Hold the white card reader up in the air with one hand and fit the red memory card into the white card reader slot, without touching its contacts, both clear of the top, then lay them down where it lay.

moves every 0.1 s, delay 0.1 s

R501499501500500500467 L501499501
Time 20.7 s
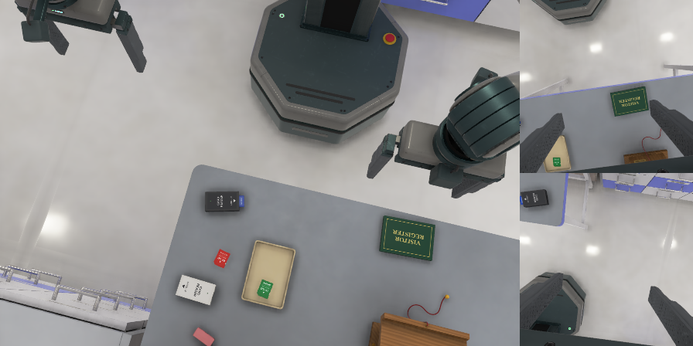C573 R431678353500600500402500521128e413648428 L561686304500600500598500478128e623655351

R503501497499500500500
R505504491498500501500e505495497
R510511477495500502500e509489495
R516518462492501503500e512490489
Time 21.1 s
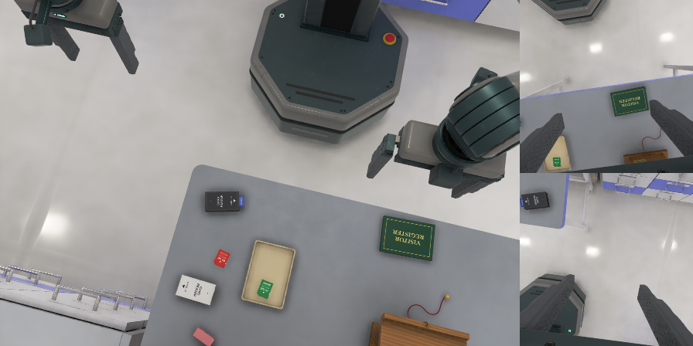C573 R432680350500600498402500521095e414647427 L561686304500600500598500478128e622655351

R520524451489501503500e513497480
R522527446488501503500
R522528444487500503500
R522527444487501503500 L501499501
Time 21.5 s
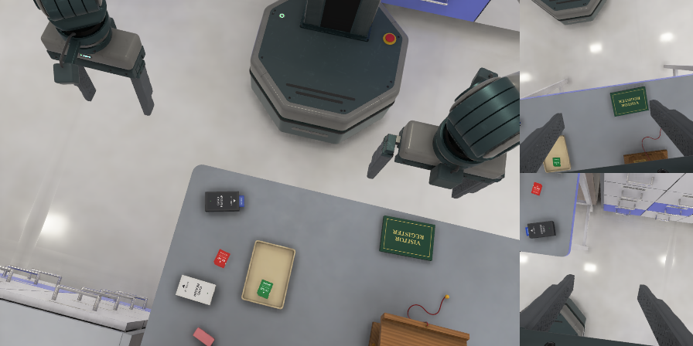C573 R439689332496599485403499523095e418647420 L561686304500600500598500478128e622655351

R523527445487501503500
R523526445487501503500
R523526444487500504500
R523526444487500504500
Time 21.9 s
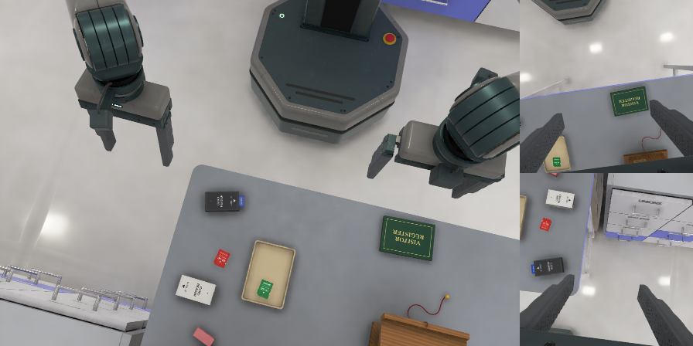C573 R446698315493596473403499524095e422650413 L561686304500600500598500478128e622655351

R522527444487501503500
R522527445487501503500
R522526445487501503500
R523526445487500503500
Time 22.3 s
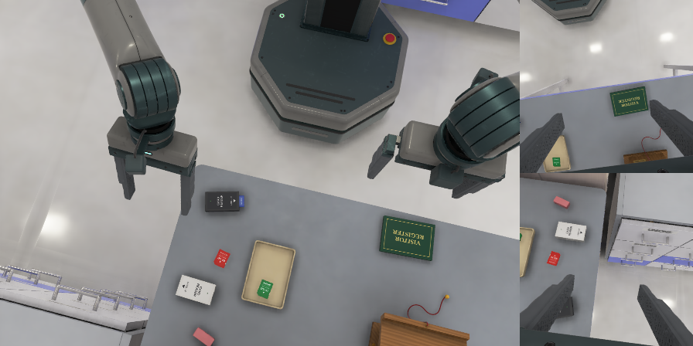C573 R455709292488590458403499525095e431657400 L561686304500600500598500478128e622655351

R522525445487500503500
R522526445487501503500
R521524448487501503500
R519522453488501503500
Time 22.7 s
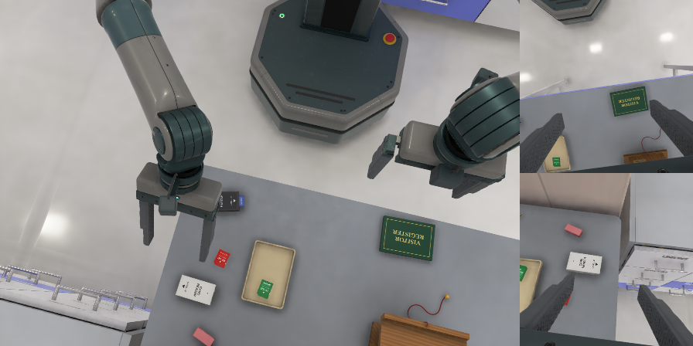C573 R463719273485583446403500526095e441665389 L562686304500600500598500478128e623655351

R515517463490500502500
R511512474493500502500
R506506485
hold
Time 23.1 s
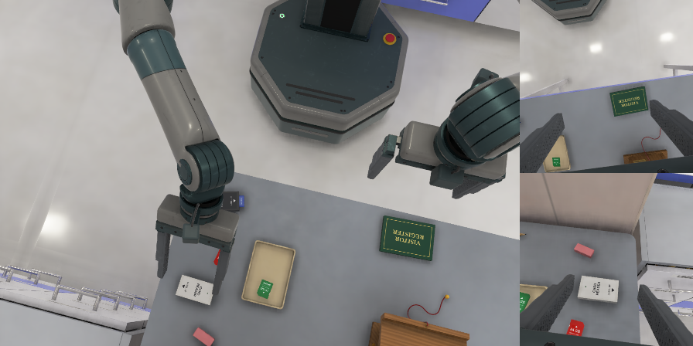C573 R467724262483577439404500526095e448670383 L562686304500600500598500478128e623655351

hold
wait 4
R501498502
hold
R500498502
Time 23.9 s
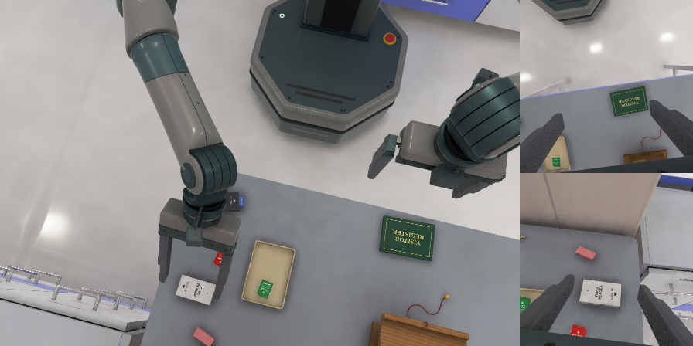C573 R468724261483577438404500526095e449670383 L562686304500600500598500478128e623655351

hold
R500499502
hold
R501500501
R501504500
R502511499499499500500
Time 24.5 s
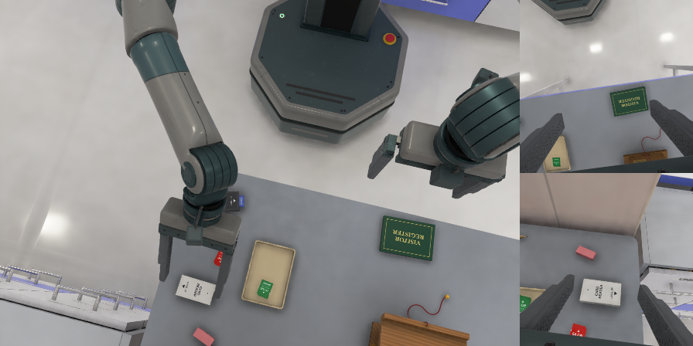C573 R468724262483577438404500526095e449671383 L562686304500600500598500478128e623655351

R503518498
R503522497
R502520498
R501517499
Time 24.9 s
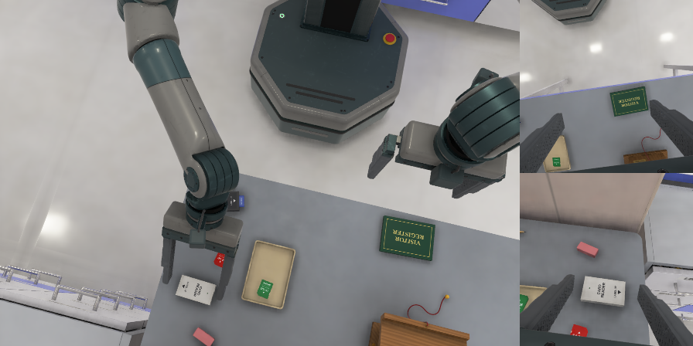C573 R468730261484576438403500526095e449673382 L562686304500600500598500478128e623655351

R501512501
R500507501
R500503501
R500501501
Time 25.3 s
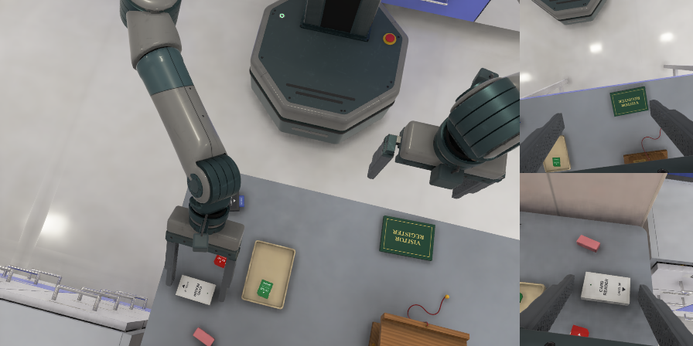C573 R469735260483576438403500525095e449676382 L562686304500600500598500478128e623655351

hold
hold
R501499502500500500460 L500500501500499500460
R500499502500500500460 L500501501500497502460
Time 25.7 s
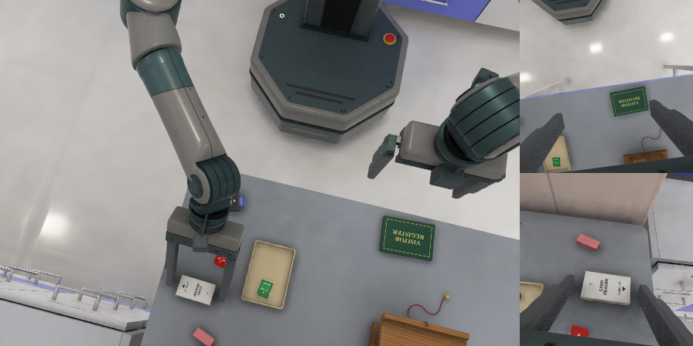C573 R469736260484576438403500526091e449677382 L562686304500600500598500479117e623655351

R500498501500500500460 L500504500500493505460e508502499
R500498501500500500490 L499509497502486509474e518502502
R501497501500500500490 L499514495503479513500e525502502
R501492501500500500490 L498517494505475516500e530509501
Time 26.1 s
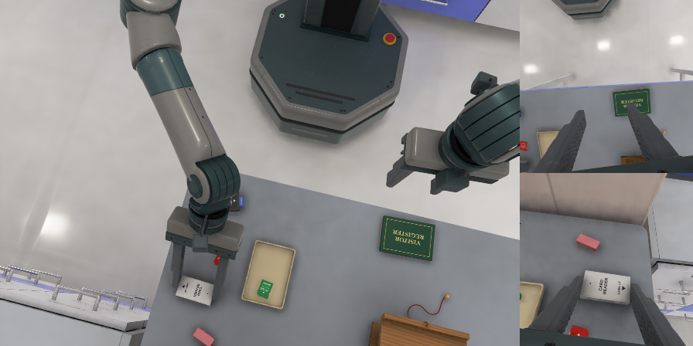C573 R469736260484576438403500525069e449676382 L561689303491600501599509493062e628655351

R501483502 L498518494506474517500
R507468505500499500500 L498518493507474517500
R516458510 L498518493508475516500
R531465517500497500500 L498516494510475516500
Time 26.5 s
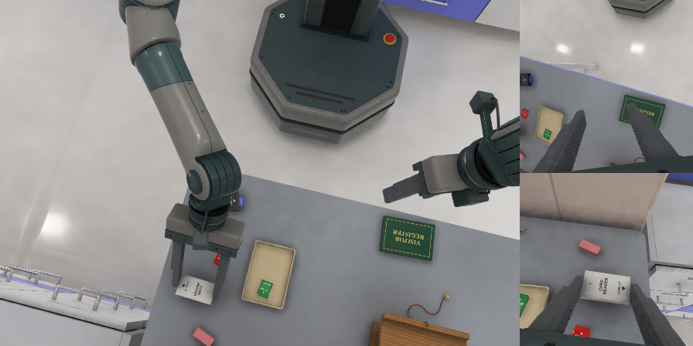C573 R471727261484576438403500525069e449672383 L560696300471596502592528526062e640662351

R545480524500496500500 L498516494511475516500
R553495529500495500500e504485502 L498517494513476516500
R556499530500495499500 L498517493514477516500
R556501531501495499500 L498516493515477516500
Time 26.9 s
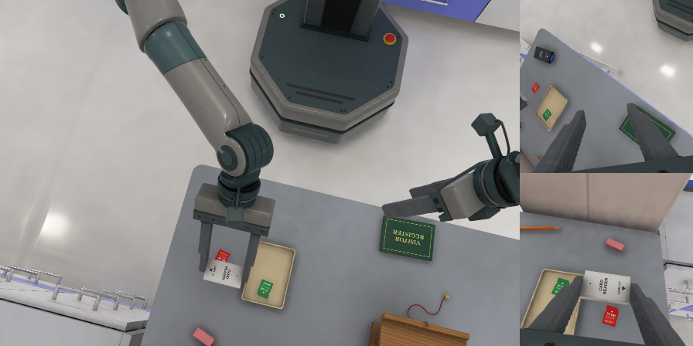C573 R488722270487576436402500520069e449665385 L560702297452587504573538557062e649672352

R556500531501495499500 L498515493516478516500
R556500531501495500500 L498515494517479515500
R556500530500496500500 L498515493518480515500
R556501530500496500500 L499516494519480515500
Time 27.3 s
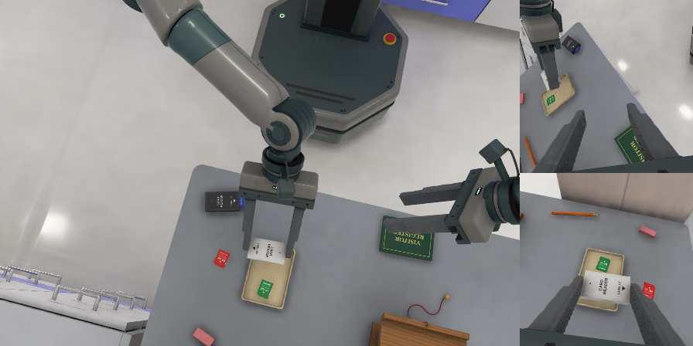C573 R508722281491576436401500514069e453661384 L559708294435575506548535581062e657682353

R555503530500495500500 L498515493520481515500
R548513526500495500500 L499515493521482515500
R538524522 L498514493522484515500
R523529514 L499513494521486514500
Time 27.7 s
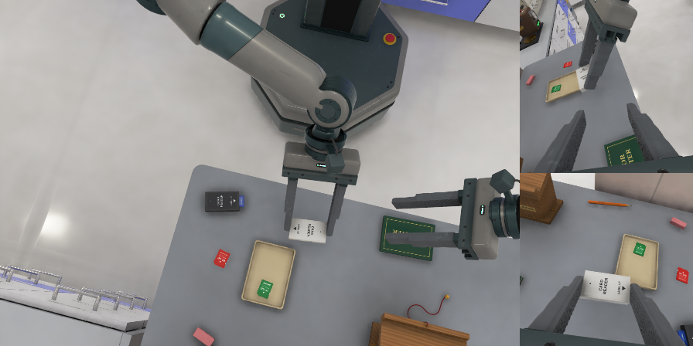C573 R524725290494576435400500509069e458659382 L559713292422562506525521594062e661689354

R510525507 L499511495519488512500
R502517502500499499500 L499508497514491509500
R499511501 L499504498509494506500
R499506501 L499502500505497503500
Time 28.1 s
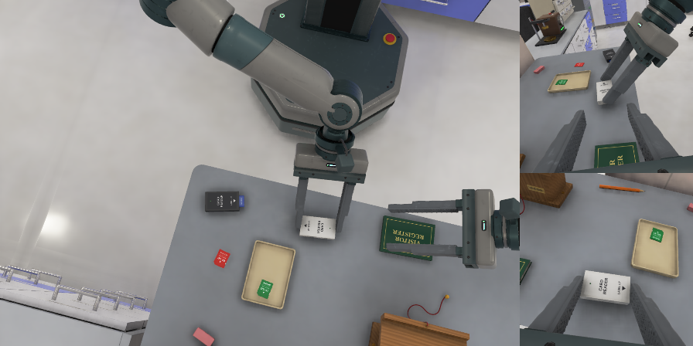C573 R528734292495576436400500508069e460664380 L559717290413548507509502600062e664699356

R499504502500500500500
hold
hold
hold
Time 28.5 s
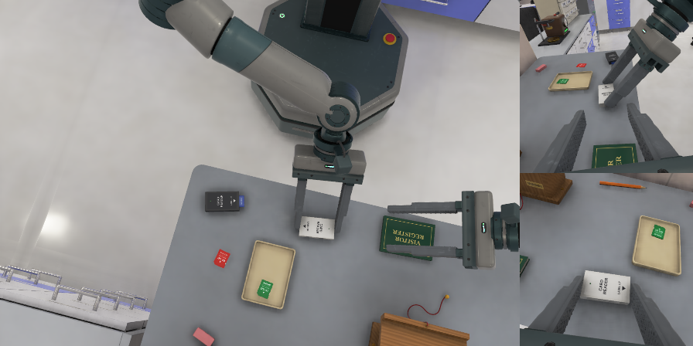C573 R528736293495576436400500508069e460665380 L559718290412547507508500600062e664700356

hold
hold
L499498502
R499498501 L498497503
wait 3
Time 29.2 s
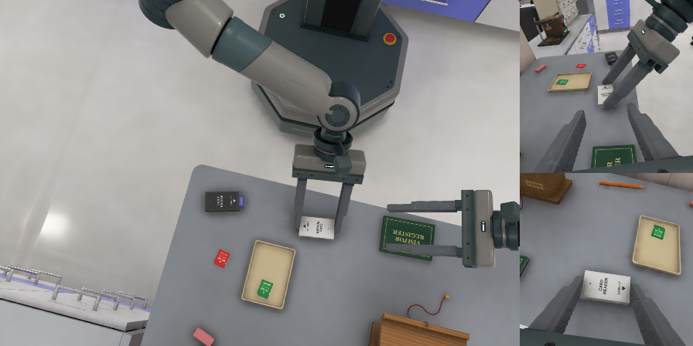C573 R528735293495576436400500508069e460665380 L559718290412547507508500600062e664700356

R499499501500500500515
hold
hold
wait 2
R500493501
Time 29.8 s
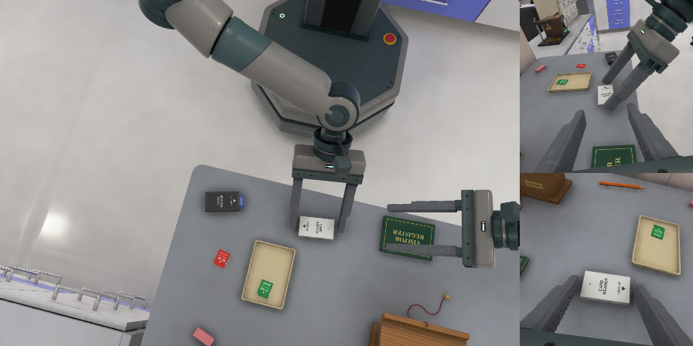C573 R528736293495577436400500508084e460665380 L559718290412547507508500600062e664700356

R499484501 L499499501
R494469499498501501500 L496500502
R485459496497503501500 L491501502
R469466491494507502500 L481503503
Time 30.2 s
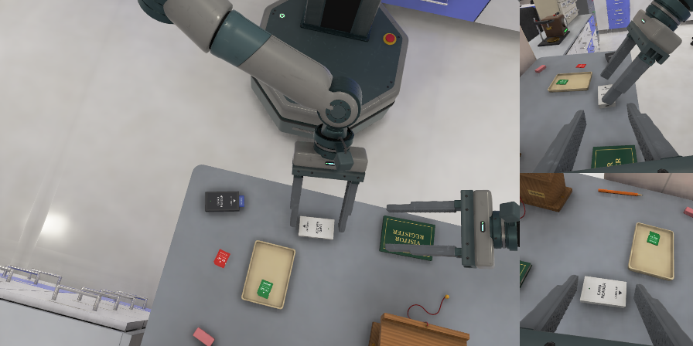C573 R526727292493575435400500509084e460660381 L558718290412547507508500600062e664700355

R453482486492510503500e486493509 L472505504
R441496483489512504500 L466507504
R437501482488512504500 L464507504
R438502483487512504500 L465506504
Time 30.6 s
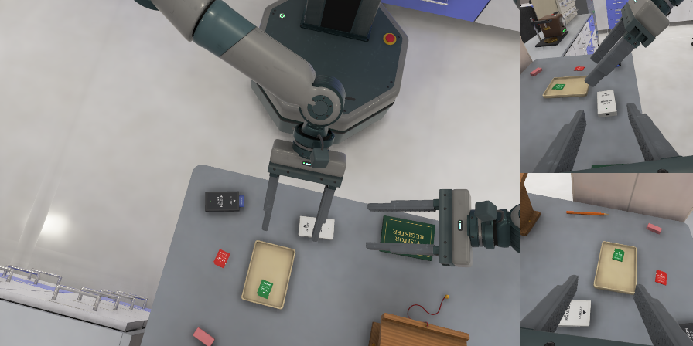C573 R508723286482567428403498523084e453659385 L547720291412547507508500600062e658701353

R439502483487512504500 L465506505
R444501484487511503500 L468506505
R450501486489509503500 L471505504
R462501490491506502500 L478504503
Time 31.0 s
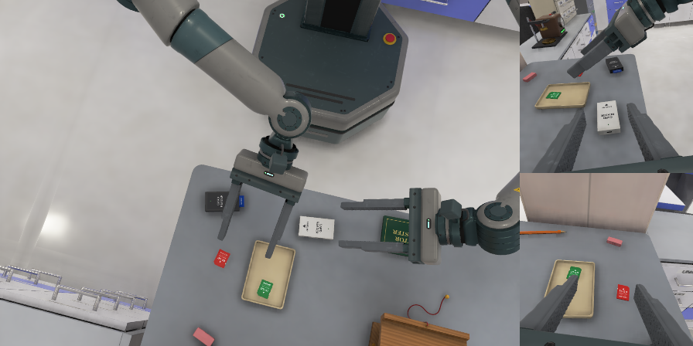C573 R488724279470555422407499536084e447664386 L535723292412547507508500600062e651702350

R474500494494504501500 L485502502
R486499497496502501500 L493501502
hold
hold
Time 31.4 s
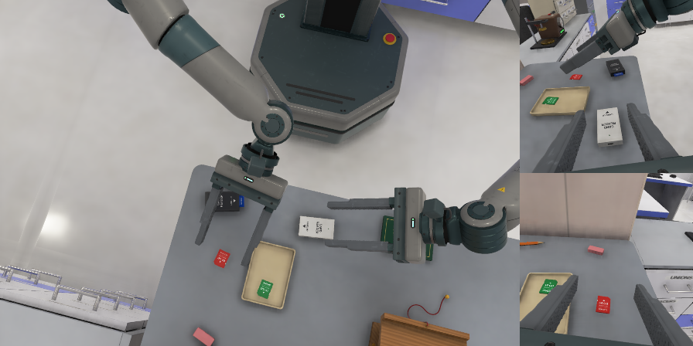C573 R481724277466550420408500539084e444666387 L532724292412547507508500600062e649703349

L500499501
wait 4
R501499501
L501499501
hold
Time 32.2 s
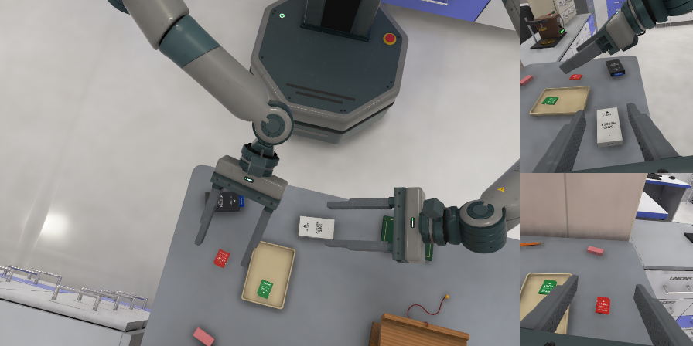C573 R481724277466550420408500539084e444666387 L532724292412547507508500600062e649703349

hold
hold
R499504501500500500460 L499503501
R499509501500500500460 L499508501
R499517502500500499463 L499516500
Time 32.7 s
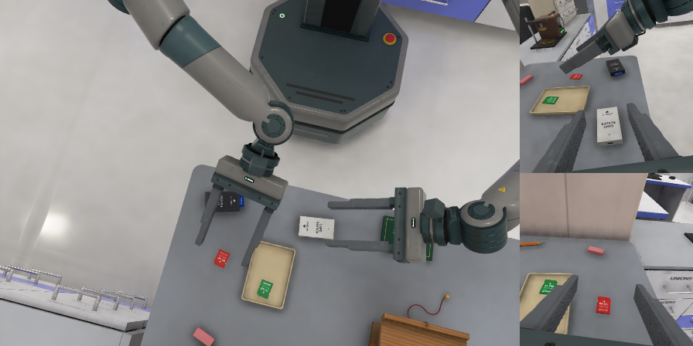C573 R481725277466550420408500539061e444667387 L532725292412547507508500600062e649704349

R499522502 L499521500
R499523502 L500521500
R499520502 L500518501
R500514502 L500513501
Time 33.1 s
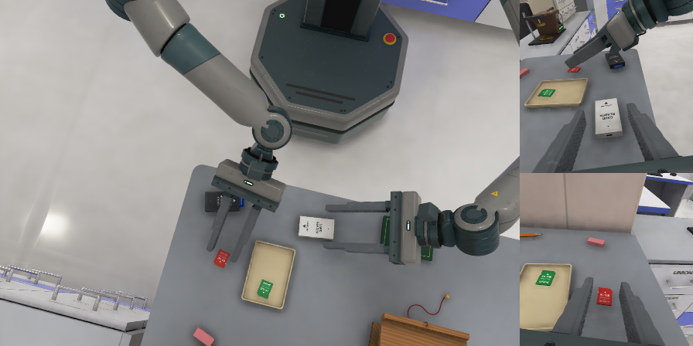C573 R481733277466550420408500539040e444672386 L532732292412547507508500600062e649708350

R500508501 L500508501
R500504501
L500501501500501500500
hold
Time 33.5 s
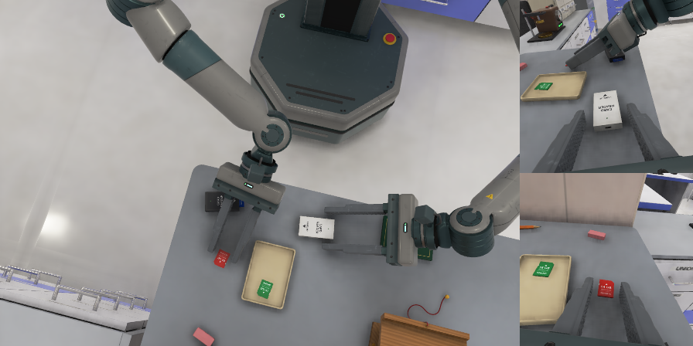C573 R481736277466550420408500539040e444673385 L532735292412547507508500600062e648709350

hold
hold
R500500501500500500460 L499498501499500500460
L499498501499500500460
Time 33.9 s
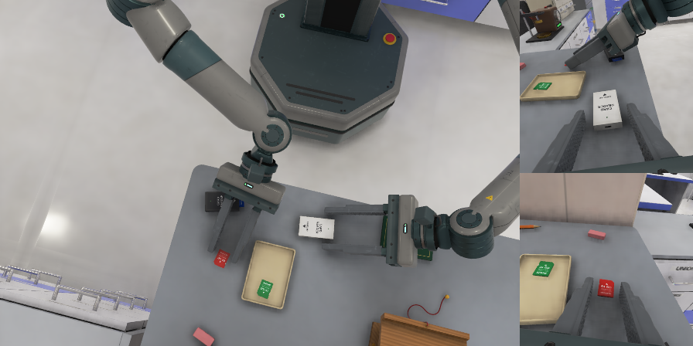C573 R481736277466550420408500539036e444673385 L532735292412547508509500600061e648709350

L500499502500500500460
L500499501500500500490
L500499501500500500490
L500499501500500500490
R500498501 L500498501
R500493501 L500494502
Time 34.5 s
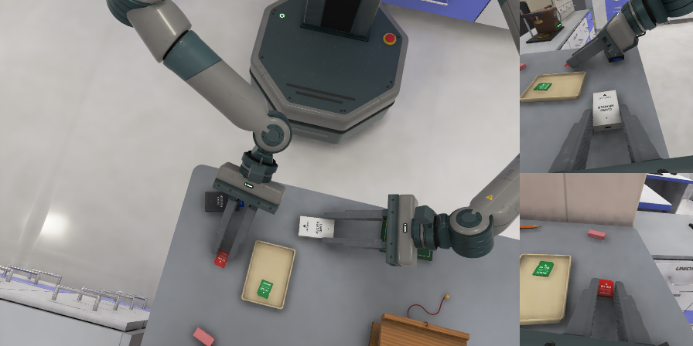C573 R481736277466550420408500539023e444673385 L532735292412547508509500600039e648709350

R501484502501499500500 L501487503
R505470507503494502500 L502475505499501500500
R511460513505487505500 L502465506497503501500e500482498
R519463520507478508500 L502462505492508502500
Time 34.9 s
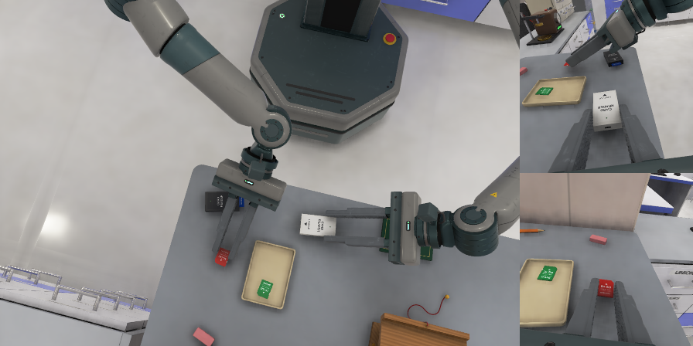C573 R483728279470552420406497533023e442667388 L532728293412547508510501599039e649706350

R525474526509472510500e482468524 L502467505488514504500
R529483529508468512500e480473526 L502475503485518505500
R530486530506466513500e480477526 L502481501484520507500
R531486531503465513500e479481527 L502485501483520508500
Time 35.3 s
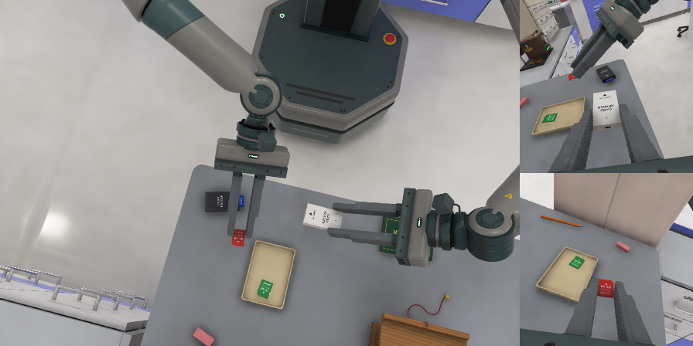C573 R492720288493556418402481496023e435656397 L533718293412544518528519594039e644703348

R531485531500464513500e480484526 L502485501483520509500
R531484532496465513500e479488526 L501485502483519509500
R530484532493465513500e481491524 L501485501483518510500
R530484532490466512500 L501486501485516510500
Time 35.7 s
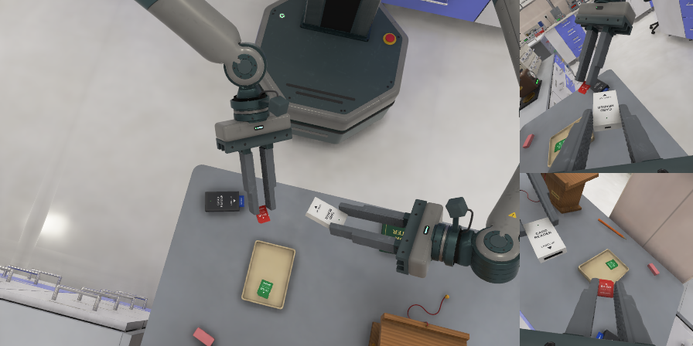C573 R503715299519554418417465457023e428651406 L534713293413540530546541579039e635703345

R531483531488467512500 L502488501487515510500
R531485526487471511500 L501490501490511508500
R530486519487476509500 L501493502493507505500
R525491508491485505500
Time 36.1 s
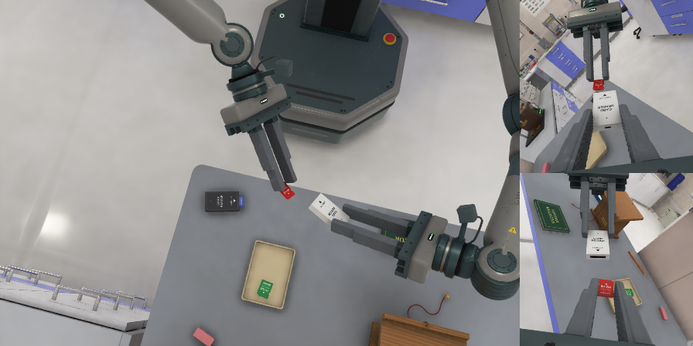C573 R512710308540547421440449439023e423650412 L534710293414536537552555565039e629701344

R518496499
hold
hold
R501499500 L500499501
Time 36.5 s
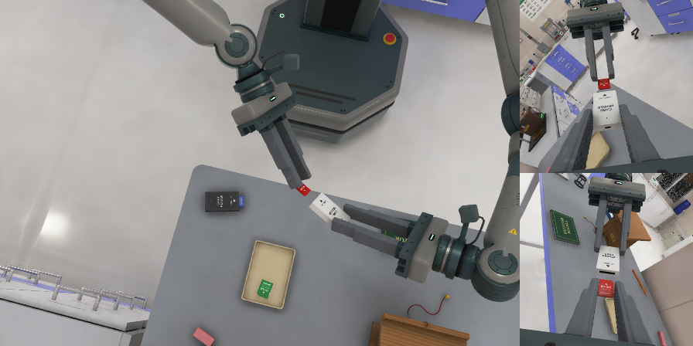C573 R518709308546544423447443436023e423652411 L534710293415536538552557564039e628701344

hold
hold
hold
R502499499
R503499498
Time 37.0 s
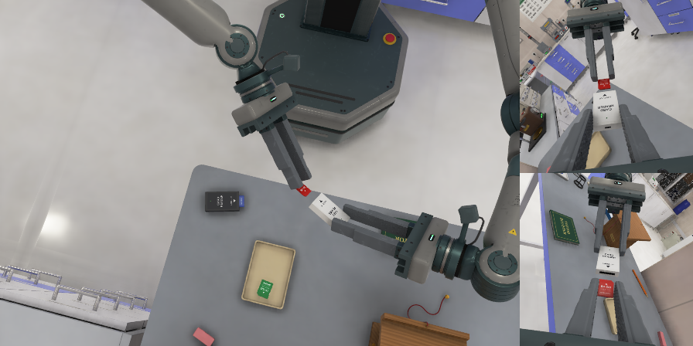C573 R518709308546544423447444437023e423652410 L534710293415536538552557564039e627701344

R504499497
R505499497
R505499497
R505499498
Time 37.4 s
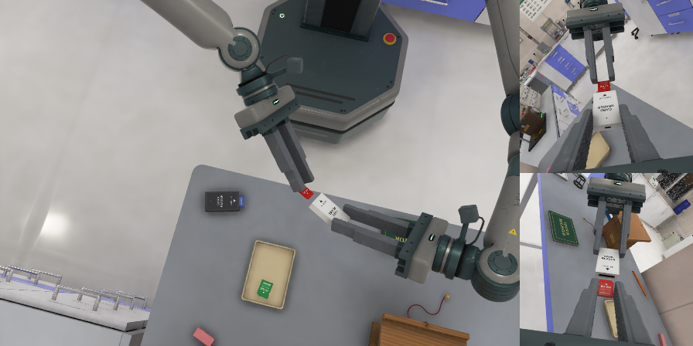C573 R520709307546544423447444437023e425652408 L534710293415536538552557564039e628701344

R504499498
R504499498
R504499498
R504499498
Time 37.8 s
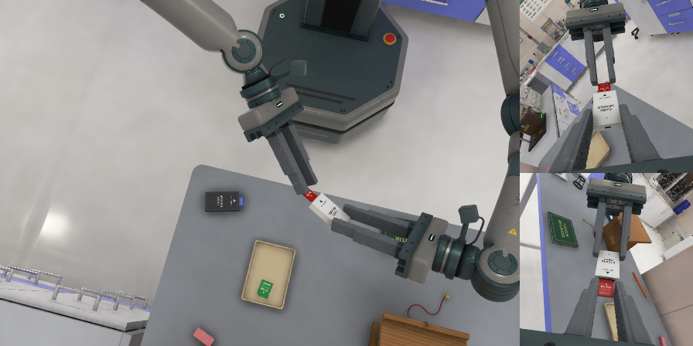C573 R521709306546544423447444437023e426652407 L534710293415536538552557564039e628701344

R504499497
R505499497
R505499497
R505499497
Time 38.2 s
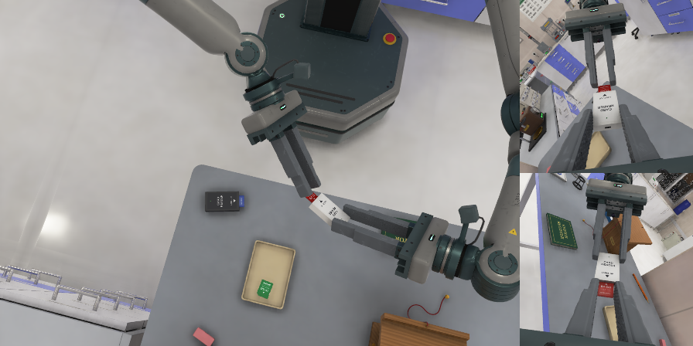C573 R523709304546544423447444437023e428652406 L534710293415536538552557564039e628701344

R505499496
R506499496
R506500496
R506499496
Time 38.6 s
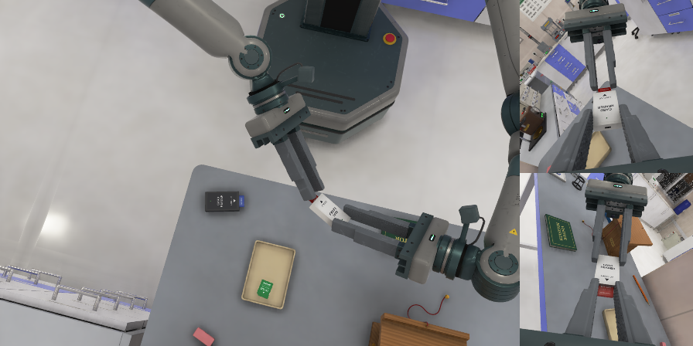C573 R524709303546544423447444437023e429652404 L535710293415536538552557564039e628701344

R506499496
R506499496499499499500
R506499496
R506499496
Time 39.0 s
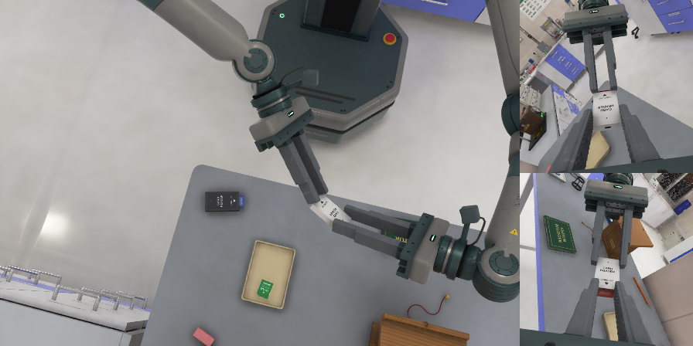C573 R526709301546544423447444436023e430653403 L535710293415536537552557564039e628701344

R507498495 L497498504500501501500
R500498502500500500500 L500499502500500500500
L499499503
hold
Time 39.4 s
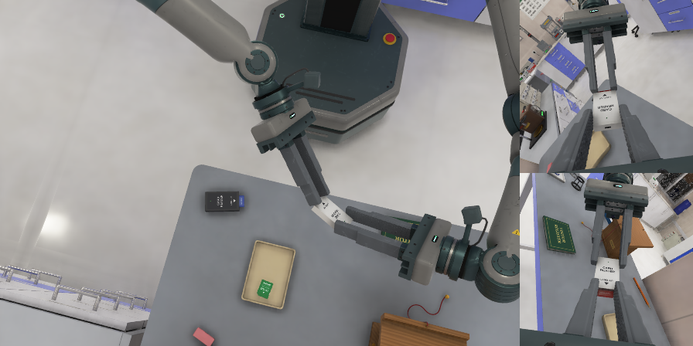C573 R526709301546544423447444436023e431652403 L535710293415536537552557564039e628701344

hold
hold
hold
R500498501499500500527
hold
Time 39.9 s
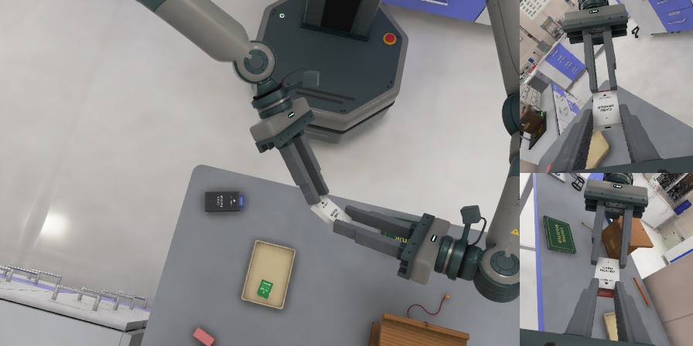C573 R526709301546544423447444436027e431653403 L535710293415536537552557564039e628701344

hold
hold
R499499503
R496499505
R490499510
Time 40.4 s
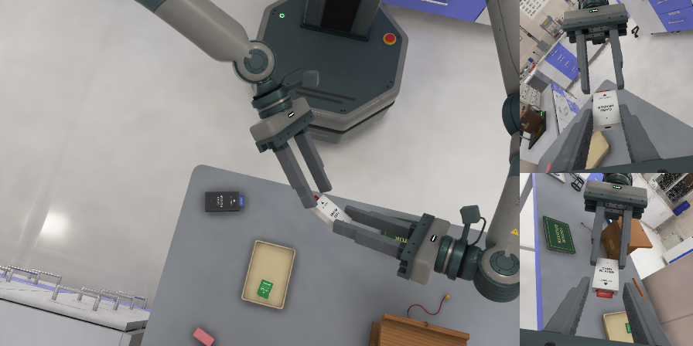C573 R526709301546543423447443437050e430653403 L535710293415536537552557564039e628701344

R483498518
R477497527 L497499501500499500500
R475495536 L491501499502497498500
R477494541 L480504494504493495500
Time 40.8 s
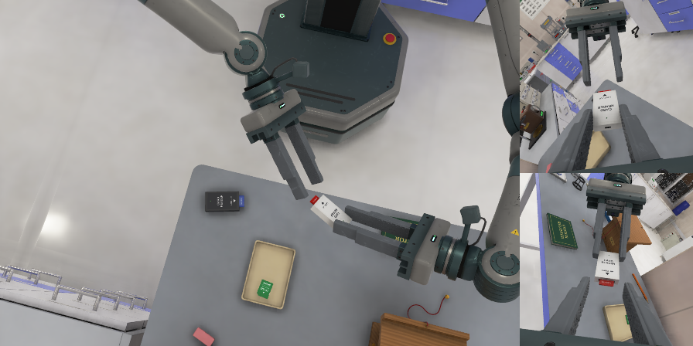C573 R519708308546543422447443437050e422653411 L535710292414536537552557564039e628701344

R480493541 L465508487508487492500
R484494535 L452511482510481490500
R488496526 L446514479512477489500
R493497516 L444514478512475490500
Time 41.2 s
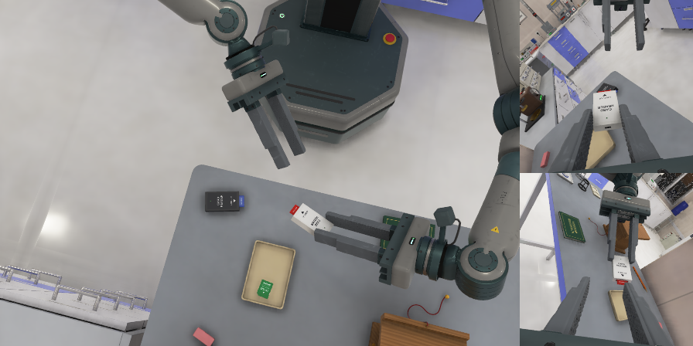C573 R512706321546543422447443437050e414653422 L522713287413542527545544577039e620699343

R498498508 L444514477513475492500
L444513477513474495500
L444513476513474496500
L445513477513474498500
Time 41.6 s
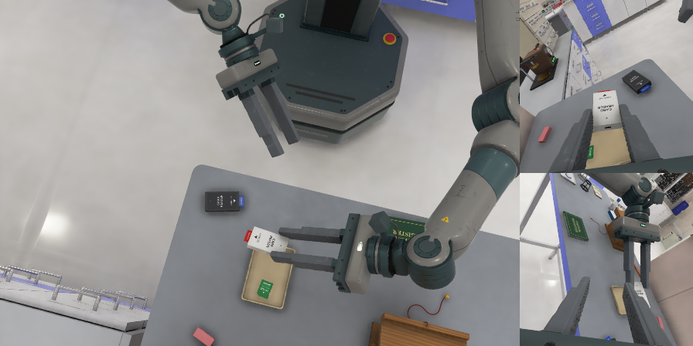C573 R511706324546543423447443437050e413653423 L502719279412547508523527594039e608698343

L445512477513474500500
L447515478512475501500
R501499501 L452520479510477502500
L463525483508482502500
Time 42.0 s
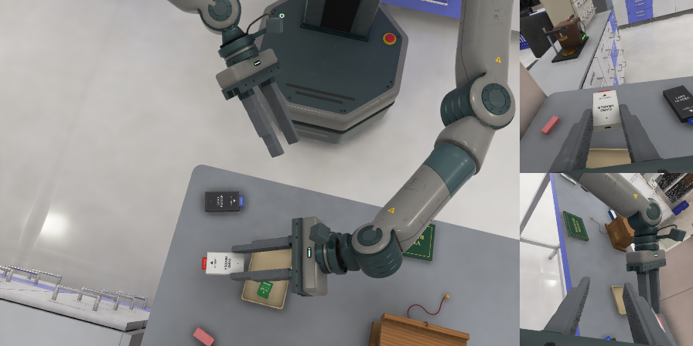C573 R511706324546543423447443437050e413653423 L482724270413548490494511599039e591698345

L478524489
L492520494
L499515498
L501510501
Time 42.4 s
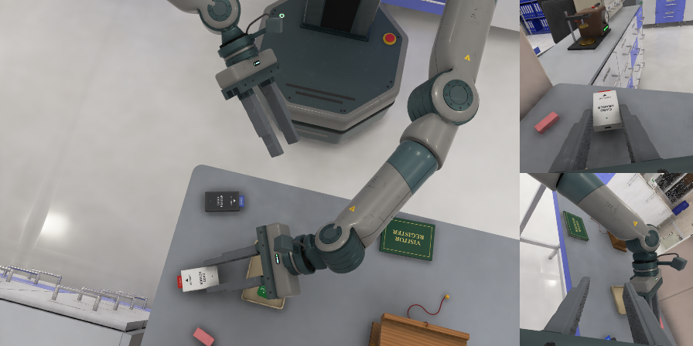C573 R511706324546543423447443437050e413653423 L474732265414547482482505598039e582701348

R501499501 L501506502500499500500
L502503502
hold
hold
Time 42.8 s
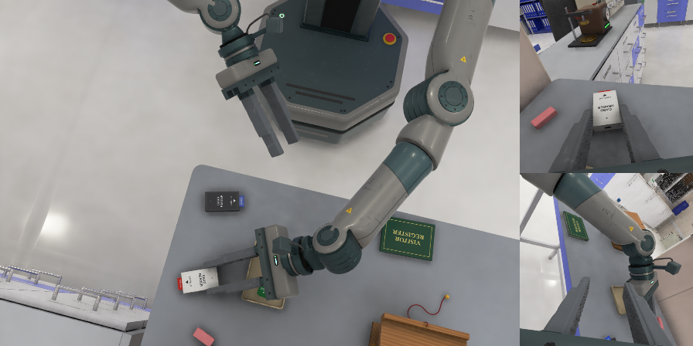C573 R510706324546543423447443437050e413653423 L474735265414547481481505598039e582703348

hold
L502500502
hold
hold
R502499500
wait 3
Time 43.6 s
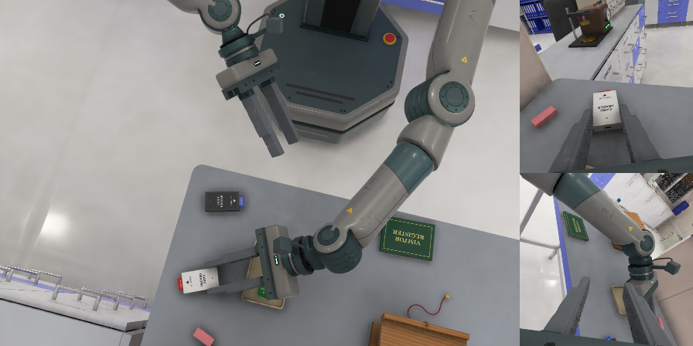C573 R511706324546543423447443437050e413653423 L474735265414547481481505598039e582703348

L502500502500500500519
hold
hold
hold
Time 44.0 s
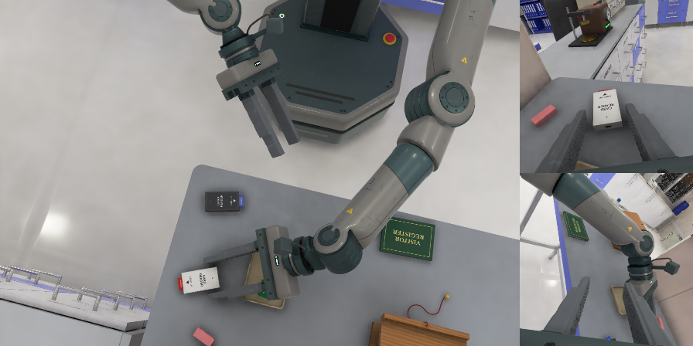C573 R511706324546543423447443437050e413653423 L474735265414547481481504598058e583703348

hold
L502492503
L502484504
L507469509
L513457517
L518452522
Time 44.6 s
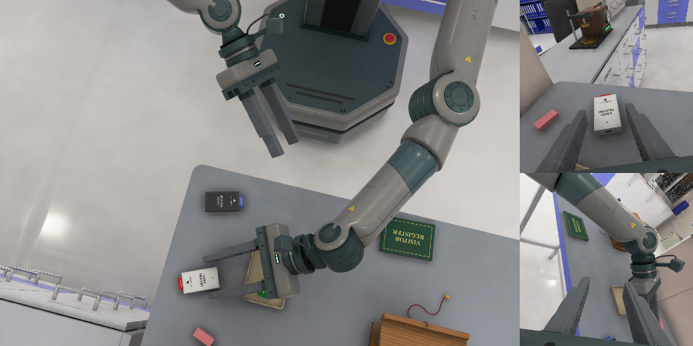C573 R511706324546543423447443437050e413653423 L475729267414547481481505598058e590699346

Re501500498 L520456525e543471492
L516466522500501500500
L512477516
L506488509
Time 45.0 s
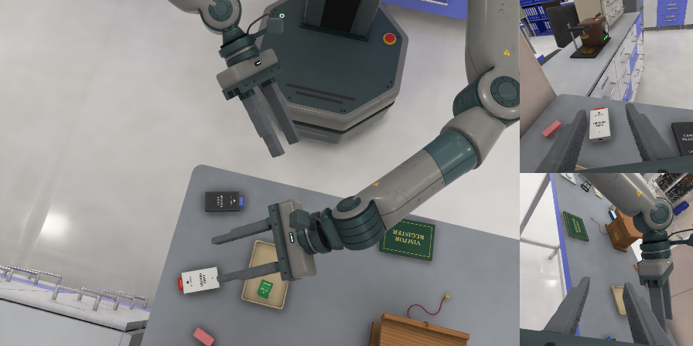C573 R511706324546543423447443437050e413653423 L480715274414547480480505598058e602690344

L503494504
hold
hold
hold
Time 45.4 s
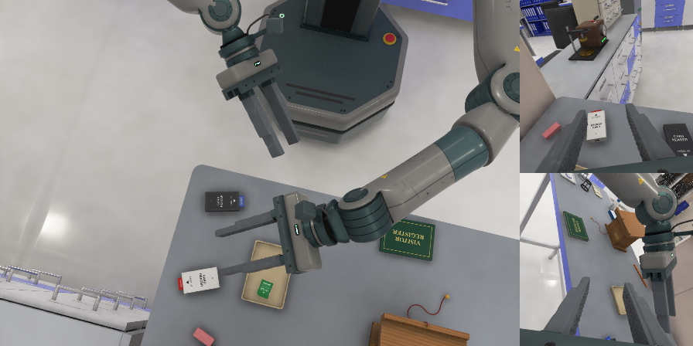C573 R511706324546543423447443437050e413653423 L482713276414547481481505598058e605688343

hold
hold
hold
L502499501
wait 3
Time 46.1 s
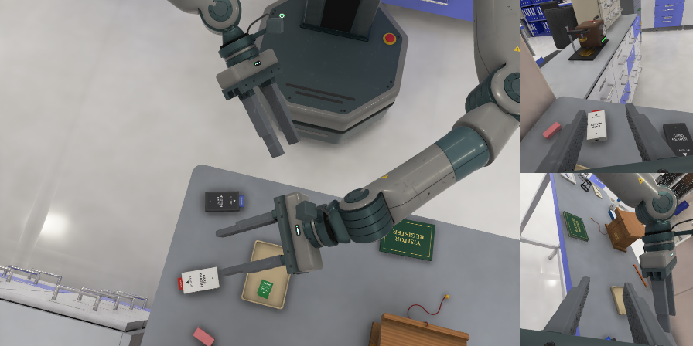C573 R511706324546543423447443437050e413653423 L482713276414547481481505598058e605688343

hold
hold
hold
hold
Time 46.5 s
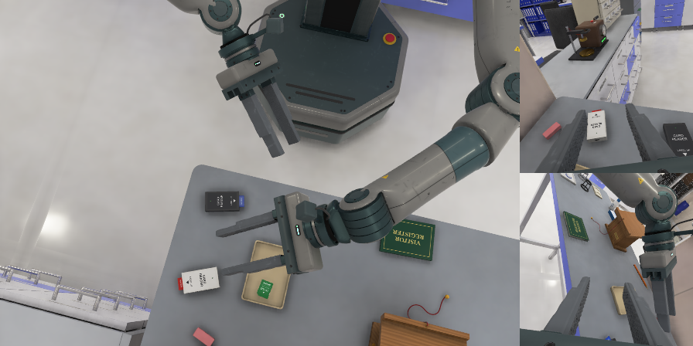C573 R511706324546543423447443437050e413653423 L482713276414547481481505598058e605688343

hold
hold
hold
hold
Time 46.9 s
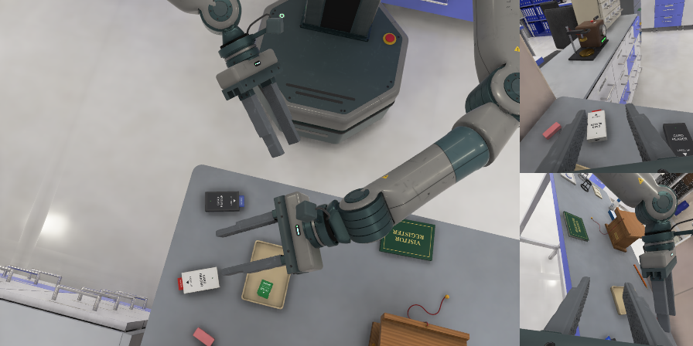C573 R511706324546543423447443437050e413653423 L482713276414547481481505598058e605688343

done
